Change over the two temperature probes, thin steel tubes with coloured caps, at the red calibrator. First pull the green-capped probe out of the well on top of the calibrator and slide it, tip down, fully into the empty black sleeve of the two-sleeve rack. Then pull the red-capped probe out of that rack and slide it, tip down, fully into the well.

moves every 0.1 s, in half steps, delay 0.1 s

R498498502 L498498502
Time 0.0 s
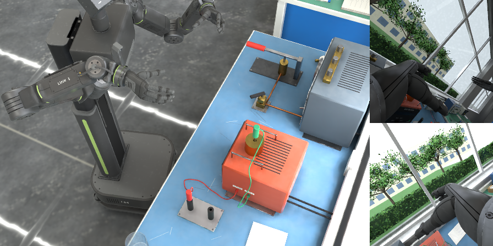C556 R472746451593526524529486405080t513490603i518589604m503590605r489590602l476588586e356768454 L503792556458495409411525539080t513510603i518411604m503411605r489410602l476412586e465864626

R506506503500498500500t500506501i500494501m500494500r500494500l500496502
R516520504498496502500t500511501i500489501m500488500r500488500l500491504
R534540506498492504500t500511501i500487501m500488500r500488500 L498500502
R552556506495488505500t500512500i500489500m500488500r500489500l500495503
R566572508493482507500t500506500i500499500m500496500r500495500l501495502
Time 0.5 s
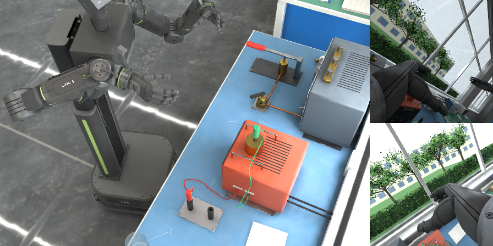C556 R477752452592529528533485407060t513502605i518575606m503576605r490576602l476579590e359768451 L503792556458495409411525539080t513510603i518411604m503411605r489410602l476412586e465864626

R578584507493476509500t500506500i500499500r500494500l501493502
R582590508491472511500t500502500i500498500m500497500r500498500l500493501e570516450
R584592508490470513500t500504500m500495500r500496500e576514455
R586592508488468515500i500496500m500495500
R586592508488464515500i500496500m500497500
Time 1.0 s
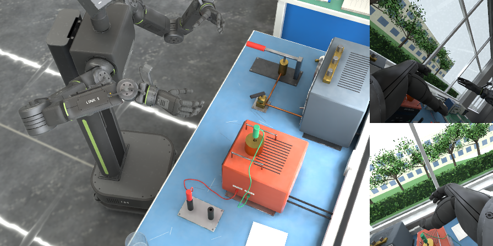C556 R495772454581539544553483417049t513509605i518571606m503570605r490570602l477571592e374771440 L503792556459495409411524539080t513510603i518411604m503411605r489410602l476412586e465864626

R586592508488464515500t500503500i500498500
R586592508488464515500t500508500i500497500m500498500
R588592508488464517500t499500500i500499500m500499500e604486490
R589590511486464514500t500498500
R590590509488466513500m500501500
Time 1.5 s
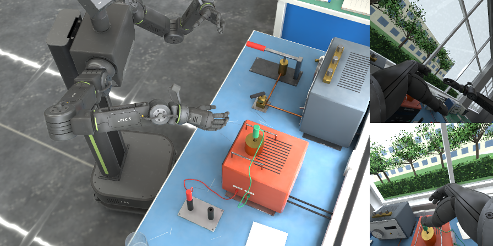C556 R514793456561553559576485436043t512512605i518568606m503568605r490569602l477571591e396771436 L503792556459495409411525539080t513510603i518411604m503411605r489410602l476412586e465864626

R588590506490468513500
R586592504491470511500
R586590508491472511500
R583592514493476507500
R578594519495482505500
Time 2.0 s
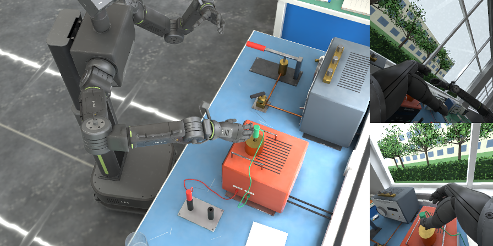C556 R533814457541563567589489456045t513510605i518568606m503569605r490569602l477571591e420785433 L503792556458495409411524539080t513510603i518411604m503411605r489410602l476412586e465864626

R563594526498488504500
R545588531
R528576534e548516518
R517562530e540500519
R509548523e534492518
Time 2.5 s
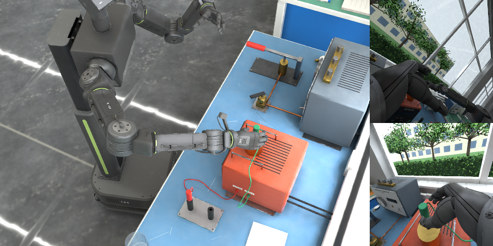C556 R543832462536564568592490461045t513510605i518568606m503569605r490569602l477571591e431792435 L503792556458495409411524539080t513510603i518411604m503411605r489410602l476412586e465864627

R506538519e528494515
R505526513
hold
hold
R498498504
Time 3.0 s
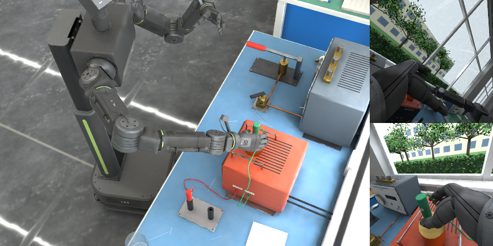C556 R545839465536564568592490461046t513510605i518568606m503569605r490569602l477571591e436791438 L503792556458495409411524539080t513510603i518411604m503411605r489410602l476412586e465864627

hold
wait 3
R496496503
hold
hold
hold
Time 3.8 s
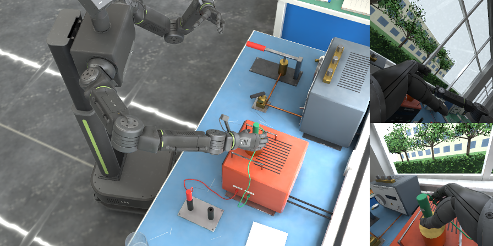C556 R544838465536564568591490461045t513510605i518568606m503569605r490569602l477571591e436791438 L503792556458495409411525539080t513510603i518411604m503411605r489410602l476412586e465864626

Rm500499500l500498500
R497498508t500501500r500495500l500495500
R499500512t500506500i500497500m500498500r500494500l500494500
R499500512t500502500i500498500m500498500r500498500l500497500
Rt500505500i500495500m500495500r500496500l500494500
Rt500504500i500495500m500495500r500495500l500494500
Rt500504500i500494500m500495500l500494500
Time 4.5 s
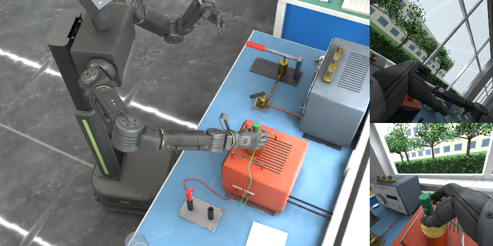C556 R544839466536564568592490461039t513514605i518566606m503566605r490565602l477564592e436790438 L503792556458495409411525539080t513510603i518411604m503411605r489410602l476412586e465864626

Rt500505500i500494500m500495500r500495500l500495500
Rt500505500i500494500m500495500r500495500l500495500
Rt500505500i500493500m500495500r500495500l500495500
Rt500499500i500493500m500495500r500495500l500495500
Ri500493500m500495500r500495500l500495500
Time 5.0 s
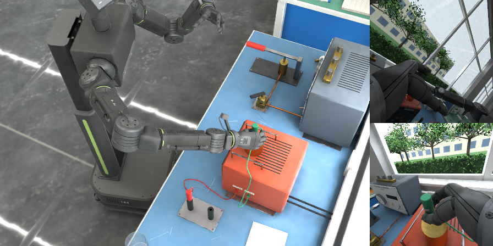C556 R544839466536564568592490461025t513520605i518557606m504558605r490556602l476555592e436790438 L503792556458495409411525539080t513510603i518411604m503411605r489410602l476412586e465864626

Ri500492500m500495500r500495500l500495500
Ri500492500m500495500r500494500l501495500
Ri500491499m500495500r500494500l501495500
Ri500490498m500494500r500494500l500495500
R496498503i500490498m500494500r500494500l500495500
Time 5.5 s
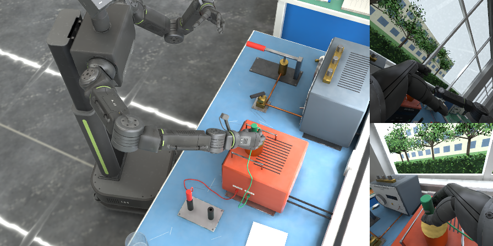C556 R545839466536564568591490461018t513517605i518547607m504549606r490547603l477547592e436790438 L503792556458495409411525539080t513510603i518411604m503411605r489410602l476412586e465864626

Ri500496499m500494500r500494500l500495500
Rt500509499i499493498m500498499r500494499l500496500
Rt501515498i499491497m500497498r500497499l500497500
R493496505t501515498r501497499
R495490505i499491497
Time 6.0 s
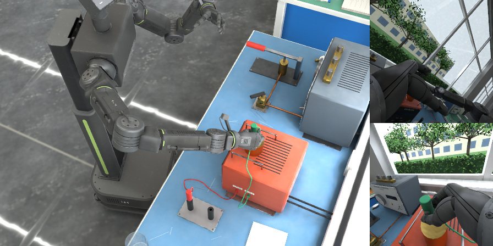C556 R545839466536564568592490461015t513518605i519545606m503546606r489542603l477540592e436790438 L503792556458495409411524539080t513510603i518411604m503411605r489410602l476412586e465864627

R495480505t500514497m500496498
R495466505
R495454505e496480503
R496444503e496478503
R498438504t501516497i499492497e494478503
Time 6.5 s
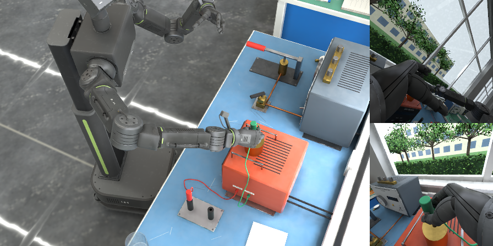C556 R544834466536564568592490461015t512517605i518543606m503546606r489542603l476540592e436788438 L503792556458495409411525539080t513510603i518411604m503411605r489410602l476412586e465864627

R498436502e496478503
R500440502
R498448502
R498458504
R498474504
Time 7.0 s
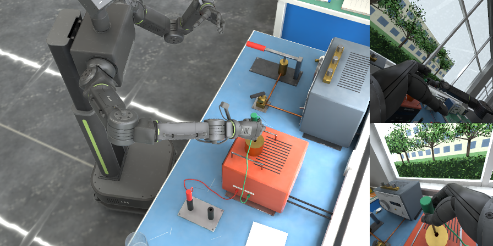C556 R544821466536564568591490461015t512516605i519542605m503545606r490542603l477540592e433781439 L503792556458495409411525539080t513510603i518411604m503411605r489410602l476412586e465864626

R498486504
hold
hold
hold
R487496488
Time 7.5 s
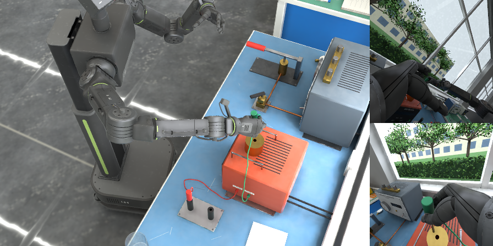C556 R544819466536564568592490461014t512517605i519542605m503545606r490542603l477540592e433781440 L503792556458495409411525539080t513510603i518411604m503411605r489410602l476412586e465864626

R473496473
R456496450500498502500
R439498434500498504500
R429496419500496504500
R420498410499496506500
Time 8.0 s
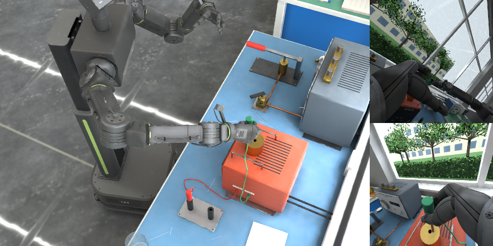C556 R538818459535564568592491461014t513517605i519542605m503545606r490542603l477540592e427783436 L503792556458495409411525539080t513510603i518411604m503411605r489410602l476412586e465864627

R419498406499496506500
R417504404499494508500
R417512404499494508500
R419526406499494508500
R424542412501494508500
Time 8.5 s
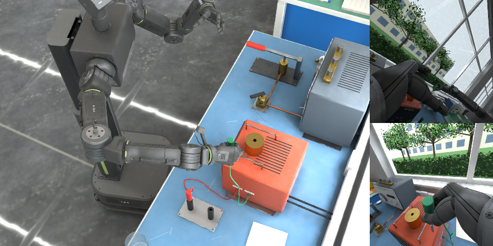C556 R521819438530566569593495464014t513517605i519542605m503546606r490542603l477540592e412791430 L503792556458495409411525539080t513510603i518411604m503411605r489410602l476412586e465864626

R429560419501494508500
R440580430499496508500
R450598444499496508500
R465610460499496506500
R475616473499496506500
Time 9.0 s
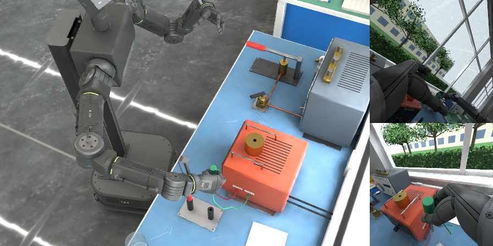C556 R506834421524567570595500468014t513517605i519542605m503546606r490542603l477540592e406799428 L503792556458495409411525539080t513510603i518411604m503411605r489410602l476412586e465864626

R483596488
R490558497498500502500
hold
R496502503t501514498i498494498
Rt500513498i499495498
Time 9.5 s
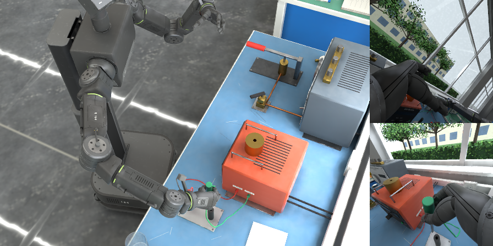C556 R503852417521568571595502469014t513517605i519542605m503546606r490542603l477540592e409802428 L503792556458495409411524539080t513510603i518411604m503411605r489410602l476412586e465864627

hold
hold
hold
L498500504
R498494504t501515497i499495498 L498502504
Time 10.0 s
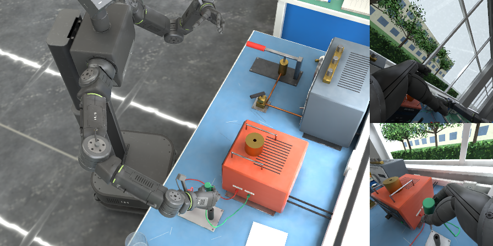C556 R503852417521568570595503469015t512516606i519542605m503545605r490541603l477540592e409802428 L503792556458495409411524539080t513510603i518411604m503411605r489410602l476412586e465864626

Rm500497499e500508500 L498508504e502510498
Rt501516497e498514500 L498514504e502516498
Ri499495498e498520500 L498520504e504522498
Re498522500 L498524502e502526498
Rm501497499e496526500 L498530502e502532498
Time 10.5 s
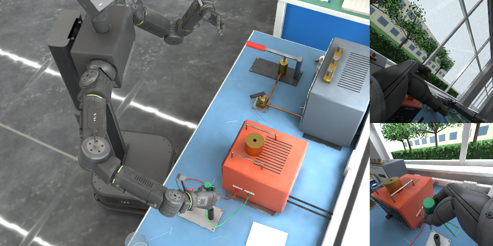C556 R503852417521568570595502469015t512516605i519541605m503545605r490541603l477540592e408804428 L503795556458495409411525539080t513510603i518411604m503411605r489410602l476412586e465867626

Ri499494498e496528500 L498534504e502536498
Rt501517497e496532500 L498540504e502540500
Re496536500 L498542504e502544500
Re498538500 L498546502e502546500
Rm500496499e498540500 L498548502e500550498
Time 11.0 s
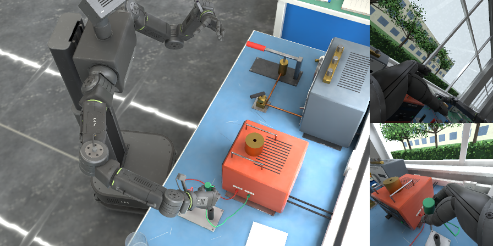C556 R503852417521568570595503469014t512516605i519541605m504545606r490541603l477540592e406811428 L503803556458495409411525539080t513510603i518411604m503411605r489410602l476412586e465875626

Re500538502 L498552504e498552498
Re500538502 L498554504e498552498
Re502538502 L498554504e498552500
Rt501516497e504538502 L498554502e498552500
Rt501515498i499495498m500497499e504538502 L498552502e498552500
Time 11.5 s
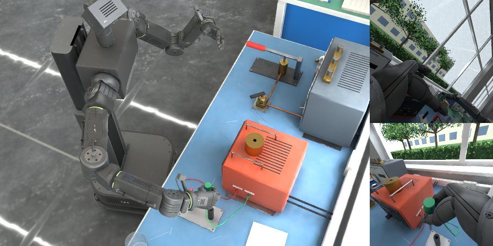C556 R503852417521568570595502469014t512516605i519541605m503545606r490541603l477540592e405820428 L503815556458495409411525539080t513510603i518411604m503411605r489410602l476412586e464886626

Rr500498499e506536503 L498552502e498552500
Re506534503 L498550504e500550500
Re508534503 L498548504e502550498
Re508534503 L500546504e504548498
Re510534503 L500542502e506546499
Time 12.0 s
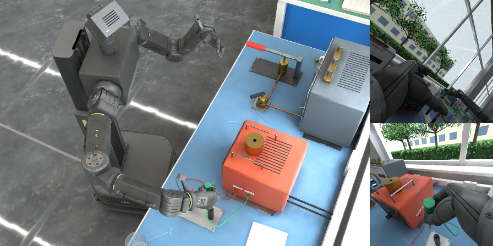C556 R503852417521568570595503469015t512516606i519541605m503545606r489541603l477540592e406829428 L503827556458495409411525539080t513510603i518411604m503411605r489410602l476412586e464900626

Re510530503 L498538502e508542499
Rt501517497i498494498m500496498e510526503 L498534504e504538498
R498498502e508520503 L498528504e502530498
Re508514503 L498522504e500524500
R498500504 L498518502e500518500
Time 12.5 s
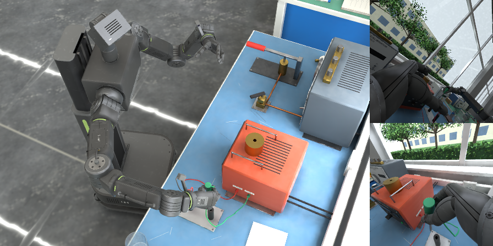C556 R503852417521568570595502469014t512516606i518541605m503545606r489540603l477540592e407835429 L503835556458495409411525539080t513510603i518411604m503411605r489410602l476412586e465907626

L498514502e500514500
hold
hold
hold
R500510502498500502500
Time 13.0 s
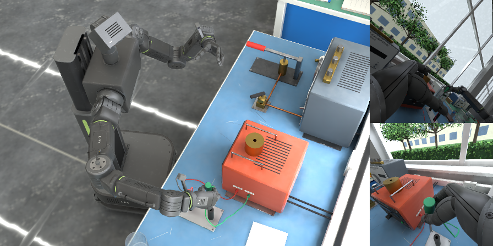C556 R503852417521568570595503469014t512516606i518542605m503545606r489540603l477540592e407836429 L503837556458495409411525539080t513510603i518411604m503411605r489410602l476412586e465909626

R500524502496500502500
R502538504492500503500
R500544504489500505500
R502548504487500505500
R502546504487500505500
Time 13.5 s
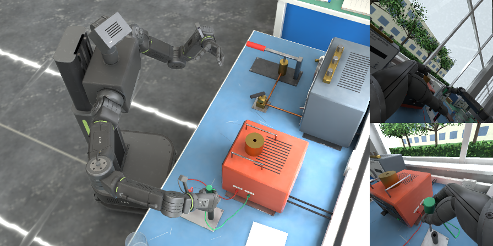C556 R503859417519572567595503469014t512516606i518542605m503545606r489540603l477540592e407837429 L503837556458495409411525539080t513510603i518411604m503411605r489410602l476412586e465909626

R502542504487500505500
R500534502
R500520502
hold
R498500504
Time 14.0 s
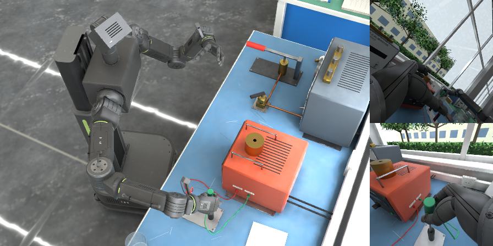C556 R504867417518576562595504469014t513516606i518542605m503545606r489540603l477540592e406839428 L503837556458495409411525539080t513510603i518411604m503411605r489410602l476412586e465909626

R498498504
hold
R498498502
R498500500
R500504500
R500508500
R500512502498500500500
R498512502
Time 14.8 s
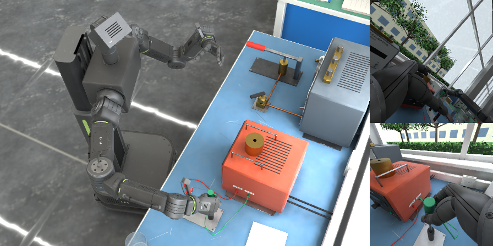C556 R504868417518576562595504469014t513516606i518542605m503545606r489540603l477540592e407839428 L503837556458495409411525539080t513510603i518411604m503411605r489410602l476412586e465909626

R498512502
hold
hold
hold
R498498504
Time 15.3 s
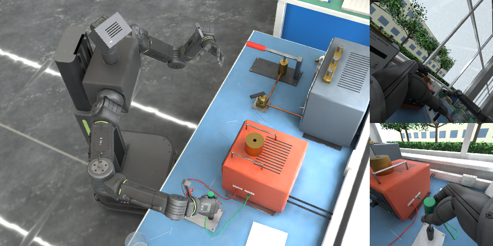C556 R504870417518577562595503469014t513516606i518542605m503545606r489540603l477540592e407840428 L503837556458495409411525539080t513510603i518411604m503411605r489410602l476412586e465909626

hold
R498500504
R498510504
R495524505498500498500
R495538505498500496500
R495546505498500496500
R498550504
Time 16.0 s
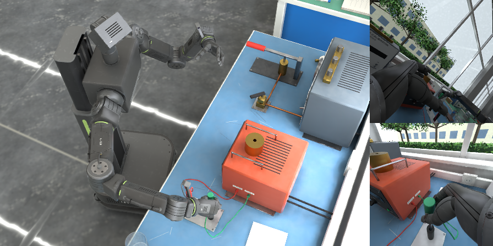C556 R504874417518577561595502469014t513516606i518542605m503545606r489540603l477540592e406841428 L503837556458495409411525539080t513510603i518411604m503411605r489410602l476412586e465909626

R498550504
R498544502
R498536502
R498528502
R498520504
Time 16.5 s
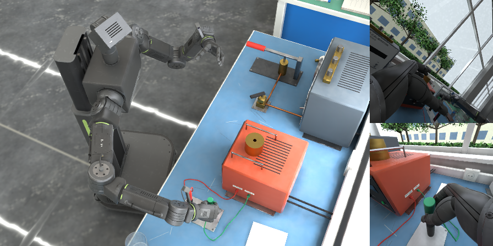C556 R504886417519577561595501469014t513516606i518542605m503545606r489540603l477540592e406844428 L503837556458495409411525539080t513510603i518411604m503411605r489410602l476412586e465909626

R498510504
hold
hold
hold
hold
Rt500511498i500501500m500503500r500504500l498506501
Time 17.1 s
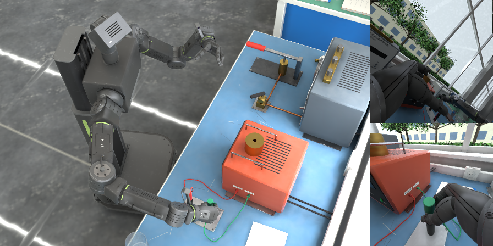C556 R504888417519577561595501469014t513516606i518542605m503545606r489540603l477540592e406844428 L503837556458495409411525539080t513510603i518411604m503411605r489410602l476412586e465909626

R498498502t500501499i501516502m500513501r499516501l497517502
Rt499494499i500525500m500521500r499527500l500527500
Rt499491499m501516499r500520500
Ri499514498m501512498r501510499l502512499
Ri500505499m501506499r501506499l502506499
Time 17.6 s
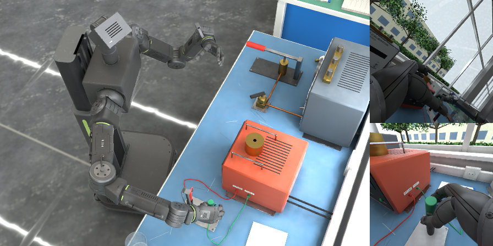C556 R504888417519577561595501469043t512511604i518567606m503566605r489565603l476567592e406844428 L503837556458495409411525539080t513510603i518411604m503411605r489410602l476412586e465909626

Rt500499500m500503500
hold
hold
R498488498
R495472493500500498500
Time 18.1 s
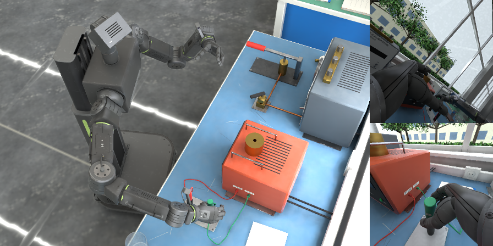C556 R504888417519577561595501469046t512510604i518568605m503569605r489569602l477570592e406844428 L503837556458495409411525539080t513510603i518411604m503411605r489410602l476412586e465909626

R491450487503500494500
R488432480505500493500
R465426486507500491500
R440432497509500489500
R414452514510500487500
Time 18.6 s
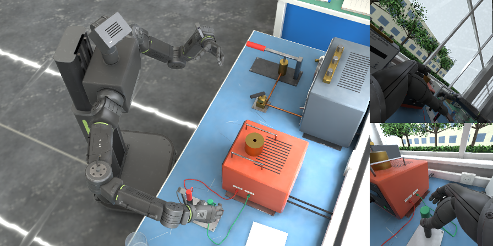C556 R500876414523574563595498468046t512510604i518568605m503569605r489569602l477570592e404844428 L503837556458495409411524539080t513510603i518411604m503411605r489410602l476412586e465909626

R398476528512500485500
R401504541512500487500e405612519
R414526546509500489500e414598528
R442546544507500491500
R473556539
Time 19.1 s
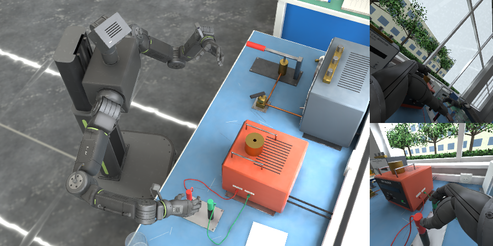C556 R480875422531566569594490467046t512510604i518568605m503569605r489569602l477570592e380867431 L503837556458495409411525539080t513510603i518411604m503411605r489410602l476412586e465909626

R496558532
R505552527
R506540521
R504530517
R503518510
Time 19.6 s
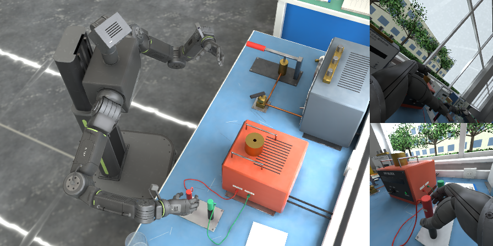C556 R481886426531565569594490467046t512510604i518568605m503569605r489569602l477570592e378871433 L503837556458495409411524539080t513510603i518411604m503411605r489410602l476412586e465909626

hold
R500502504
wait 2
R498498502t500503500i500498500m500498500r500498500l500499500
Rt500504500m500499500r500496500l500497500
Rt501508500i500496500m500498500
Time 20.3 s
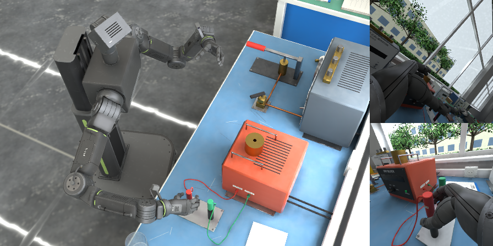C556 R481888427531565569594490467043t512512604i518567605m503567605r489568602l477569592e378872433 L503837556458495409411525539080t513510603i518411604m503411605r489410602l476412586e465909626

Rt500501500i500499500m500499500
Rt500504500i500497500m500498500r500495500l499495500
Rt499500500i500499500r500499500l499500500
Rt500504500i500495500m500495500r500495500l500496500
Rt500504500i500495500m500495500r500495500l500496500
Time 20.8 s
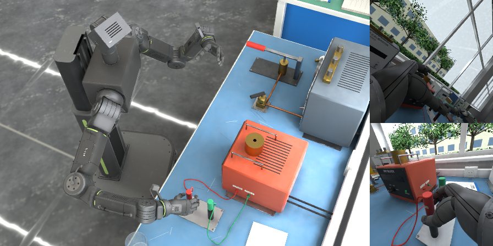C556 R481888427531565569594490467035t512516604i518563605m503565605r489563602l477565592e378872433 L503837556458495409411525539080t513510603i518411604m503411605r489410602l476412586e465909626

Rt500504500i500495500m500495500r500495500
Rt500504500i500495500m500495500r500495500l500495500
Rt500504500i500495500m500495500r500495500l500495500
Rt500504500i500495500m500495500r500495500l500495500
Rt500504500i500495500m500495500r500495500l500495500
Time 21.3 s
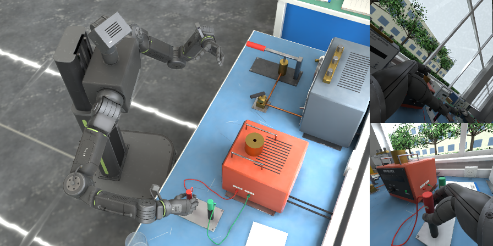C556 R481888427531565569594490467022t513522605i518556605m503557605r489555602l477558592e378872433 L503837556458495409411525539080t513510603i518411604m503411605r489410602l476412586e465909626

Rt500504500i500495500m500495500r500495500l500494500
Rt500499500i500495500m500495500r500494500l500494500
Rt500504499i500499499m500499499r500497500
Rt501510498i500498499
R498498502t501510497
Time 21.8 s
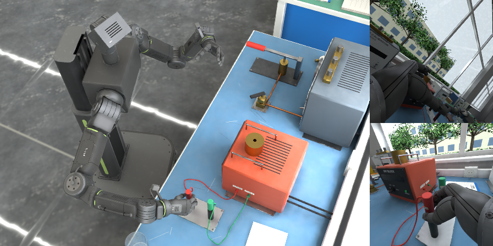C556 R481888427531565569594490467017t513523605i518552605m503553605r489548602l477550592e378872433 L503837556458495409411525539080t513510603i518411604m503411605r489410602l476412586e465909626

Rt500509498i500496499m500497499r500499500l500499500
R498490502t500507498i499495499m500496499
R498480502r500498499
R498464502r500498499
R498450502
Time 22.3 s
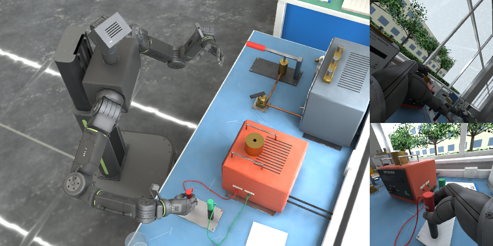C556 R481885427531565569594490467016t513525604i517552606m503554605r489547602l477549592e378871433 L503837556458495409411525539080t513510603i518411604m503411605r489410602l476412586e465909626

R498436502
R500428502e509476491
R498426502e509474491
R498428504
R498438504
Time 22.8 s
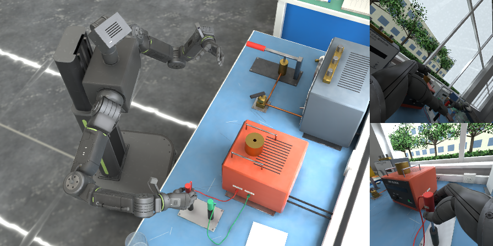C556 R481872427531565569594490467016t513524604i517552606m503554605r489547602l477549592e379868432 L503837556458495409411525539080t513510603i518411604m503411605r489410602l476412586e465909626

R498448502502500498500
R500466502
hold
hold
hold
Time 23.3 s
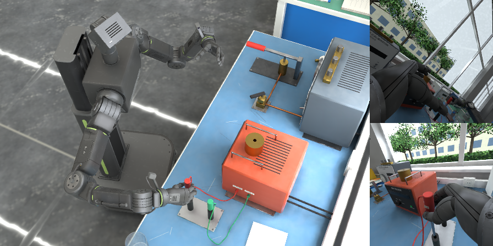C556 R481864427532564570594490467016t513524604i517552606m503554605r489547602l477549592e381865431 L503837556458495409411525539080t513510603i518411604m503411605r489410602l476412586e465909626

hold
R498480502
R498460502
R498432504
R501410506498500500500
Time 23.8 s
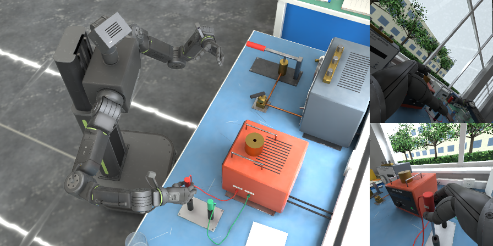C556 R481860427532564570594490467016t513524604i517552606m503554605r489547602l477549592e382865431 L503837556458495409411525539080t513510603i518411604m503411605r489410602l476412586e465909626

R507390509498502500500
R514378514
R525378523498504500500
R539380531
R556392541498504498500
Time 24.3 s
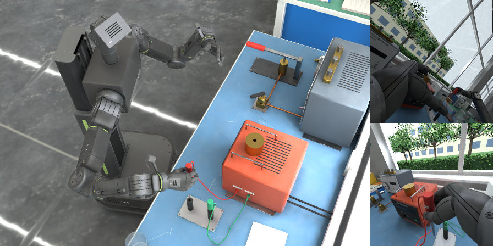C556 R484836429533565569593489466016t513524604i517552606m503554605r489547602l477549592e389854428 L503837556458495409411525539080t513510603i518411604m503411605r489410602l476412586e465909626

R571406549t499508498
R584426558500504498500
R593444563500504498500e567428512
R601462566498504498500
R607478569498504498500
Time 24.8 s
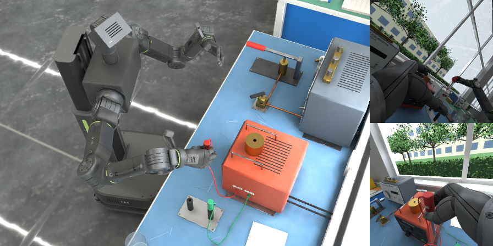C556 R502818440534565567593489464016t512524604i517552606m503554605r489547602l477549592e401836429 L503837556458495409411525539080t513510603i518411604m503411605r489410602l476412586e465909626

R608490571
R606496571500504498500
R606500571
R607502569
R599502564
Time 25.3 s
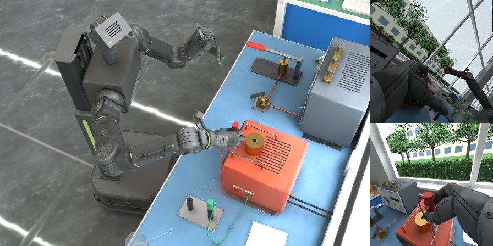C556 R528817456536566567592488462016t512524604i517552606m503554605r489547602l477549592e422822436 L503837556458495409411525539080t513510603i518411604m503411605r489410602l476412586e465909626

R586504559498502498500
R567508546
R550516534
R532522520i500495498r501500500
R515524512
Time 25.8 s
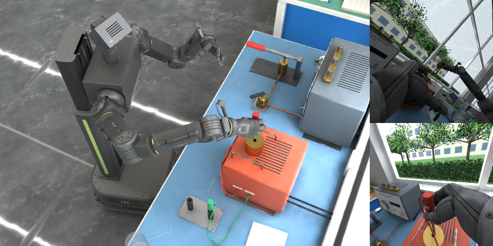C556 R543819465536566566592488462016t512524604i517552605m503554605r489548602l477549592e434819443 L503837556458495409411525539080t513510603i518411604m503411605r489410602l476412586e465909627

R505518505
R500510504
R498504502
hold
hold
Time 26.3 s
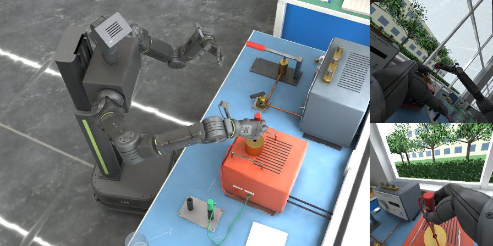C556 R544822466537566566591487462015t512524604i517551605m503554605r490548602l477549592e435819443 L503837556458495409411525539080t513510603i518411604m503411605r489410602l476412586e465909627

hold
R498498502499500506500
R498500502499500510500
R498502502
R498504502
R496506502500500502500
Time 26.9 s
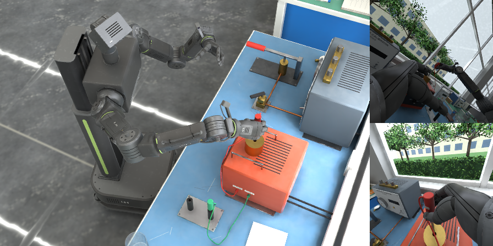C556 R544823466534567566592491462015t512524604i517551605m503554605r490548602l477549592e436819444 L503837556458495409411525539080t513510603i518411604m503411605r489410602l476412586e465909626

R496508502t501508498i500496499r499499500
R498510502
R498510502
R498506502
hold
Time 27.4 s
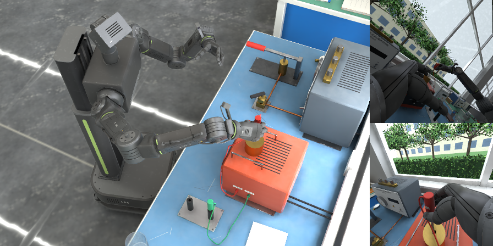C556 R544825466533568566592492462016t512524604i518552605m503554605r489548603l477549592e436819444 L503837556458495409411525539080t513510603i518411604m503411605r489410602l476412586e465909626

hold
hold
R498512504
R498528504498500498500
R498542502
R496548500498500498500
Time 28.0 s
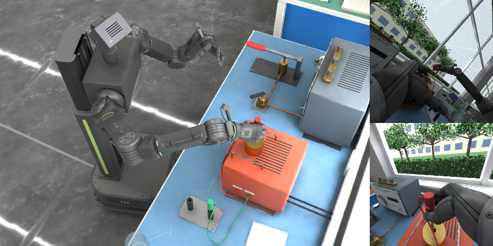C556 R544828466534568565592491462016t512524604i518552605m503554605r489548603l477549592e435820443 L503837556458495409411525539080t513510603i518411604m503411605r489410602l476412586e465909627

R496548502
R496542502
R498532502e498506498
R498524502
R498514504
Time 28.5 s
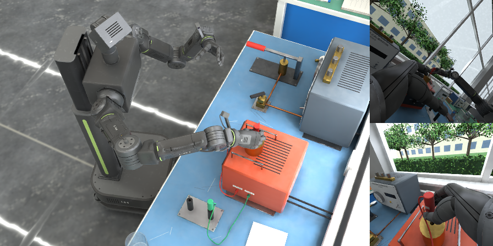C556 R544838465534568565592490462016t512524604i518552605m503554605r489548603l477549592e433824440 L503837556458495409411525539080t513510603i518411604m503411605r489410602l476412586e465909626

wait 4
Rt500504499i500498499m500499499
Rt499500500i500499500m500499500
Rt500499500i500501500m500501500r500501500l500501500
Rt500498500i500502500m500502500r500502500l500502500
Rt500498500i500503500m500503500r500503500l500503500
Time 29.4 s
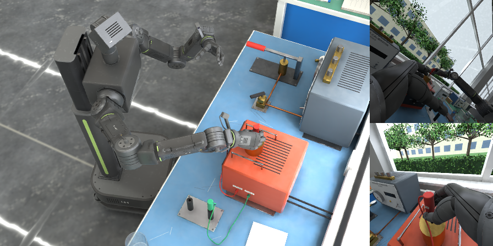C556 R544839466534568565592490462018t513523605i518553605m503555605r489548602l477549592e433824440 L503837556458495409411525539080t513510603i518411604m503411605r489410602l476412586e465909626

Rt500497500i500503500m500503500r500504500l500504500
Rt500495500i500507500m500506500r500511500l500510500
Rr501509500l500509500
Ri500505500r500509500l500508500
Rr500504500l500505500
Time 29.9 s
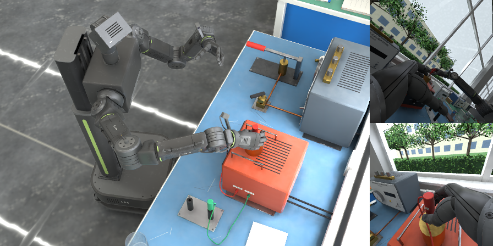C556 R544839466534568565592490462030t513518605i518560605m503561605r489559602l477560592e433824440 L503837556458495409411525539080t513510603i518411604m503411605r489410602l476412586e465909626

hold
hold
R496492500t500495500i500505500m500504500r500505500l500505500
R495480495t500489500i500510500m500510500r500510500l500510500
R491462487t500487500i500513500m500513500r500512500l501510499
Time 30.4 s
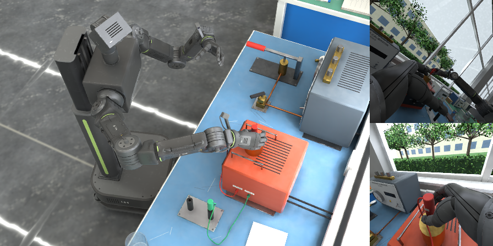C556 R544839465534568565592490462037t513515605i518564605m503564605r489565603l477567592e433824440 L503837556458495409411525539080t513510603i518411604m503411605r489410602l476412586e465909626

R486444480t500490500r500510499
R483428472
R478416465l500501500
R475416459
R471426454
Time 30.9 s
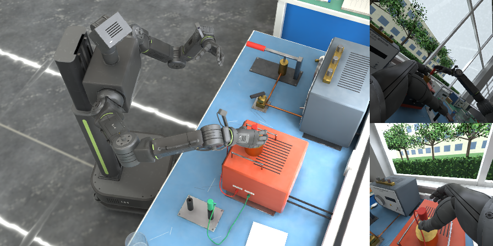C556 R541823458534568565592490462060t513503605i518576605m503575605r489576602l478575591e432820442 L503837556458495409411525539080t513510603i518411604m503411605r489410602l476412586e465909627

R475440459l499502500
R478456465
R484470478
hold
hold
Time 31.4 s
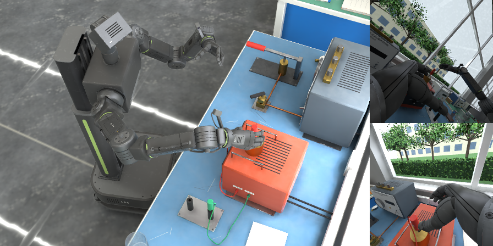C556 R537815451534568565592490462060t513503605i518576605m503576605r489577602l477576591e432818442 L503837556458495409411525539080t513510603i518411604m503411605r489410602l476412586e465909626

hold
R498498502
hold
hold
hold
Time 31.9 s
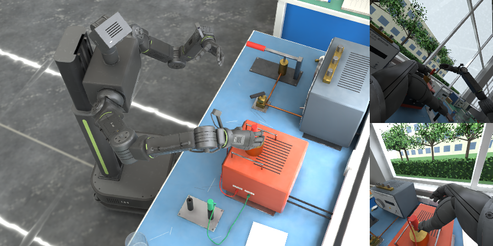C556 R537814451534568565592490462060t513503605i518576605m503576605r489577602l477576591e432818443 L503837556458495409411525539080t513510603i518411604m503411605r489410602l476412586e465909626

hold
hold
hold
hold
hold
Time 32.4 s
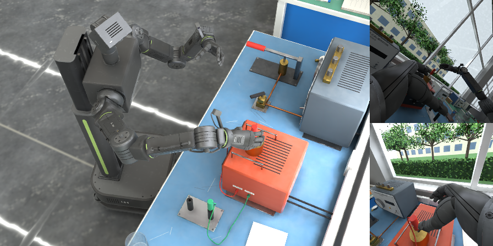C556 R537814451534568565592490462060t513503605i518576605m503576605r489577602l477576591e432818443 L503837556458495409411525539080t513510603i518411604m503411605r489410602l476412586e465909626

done
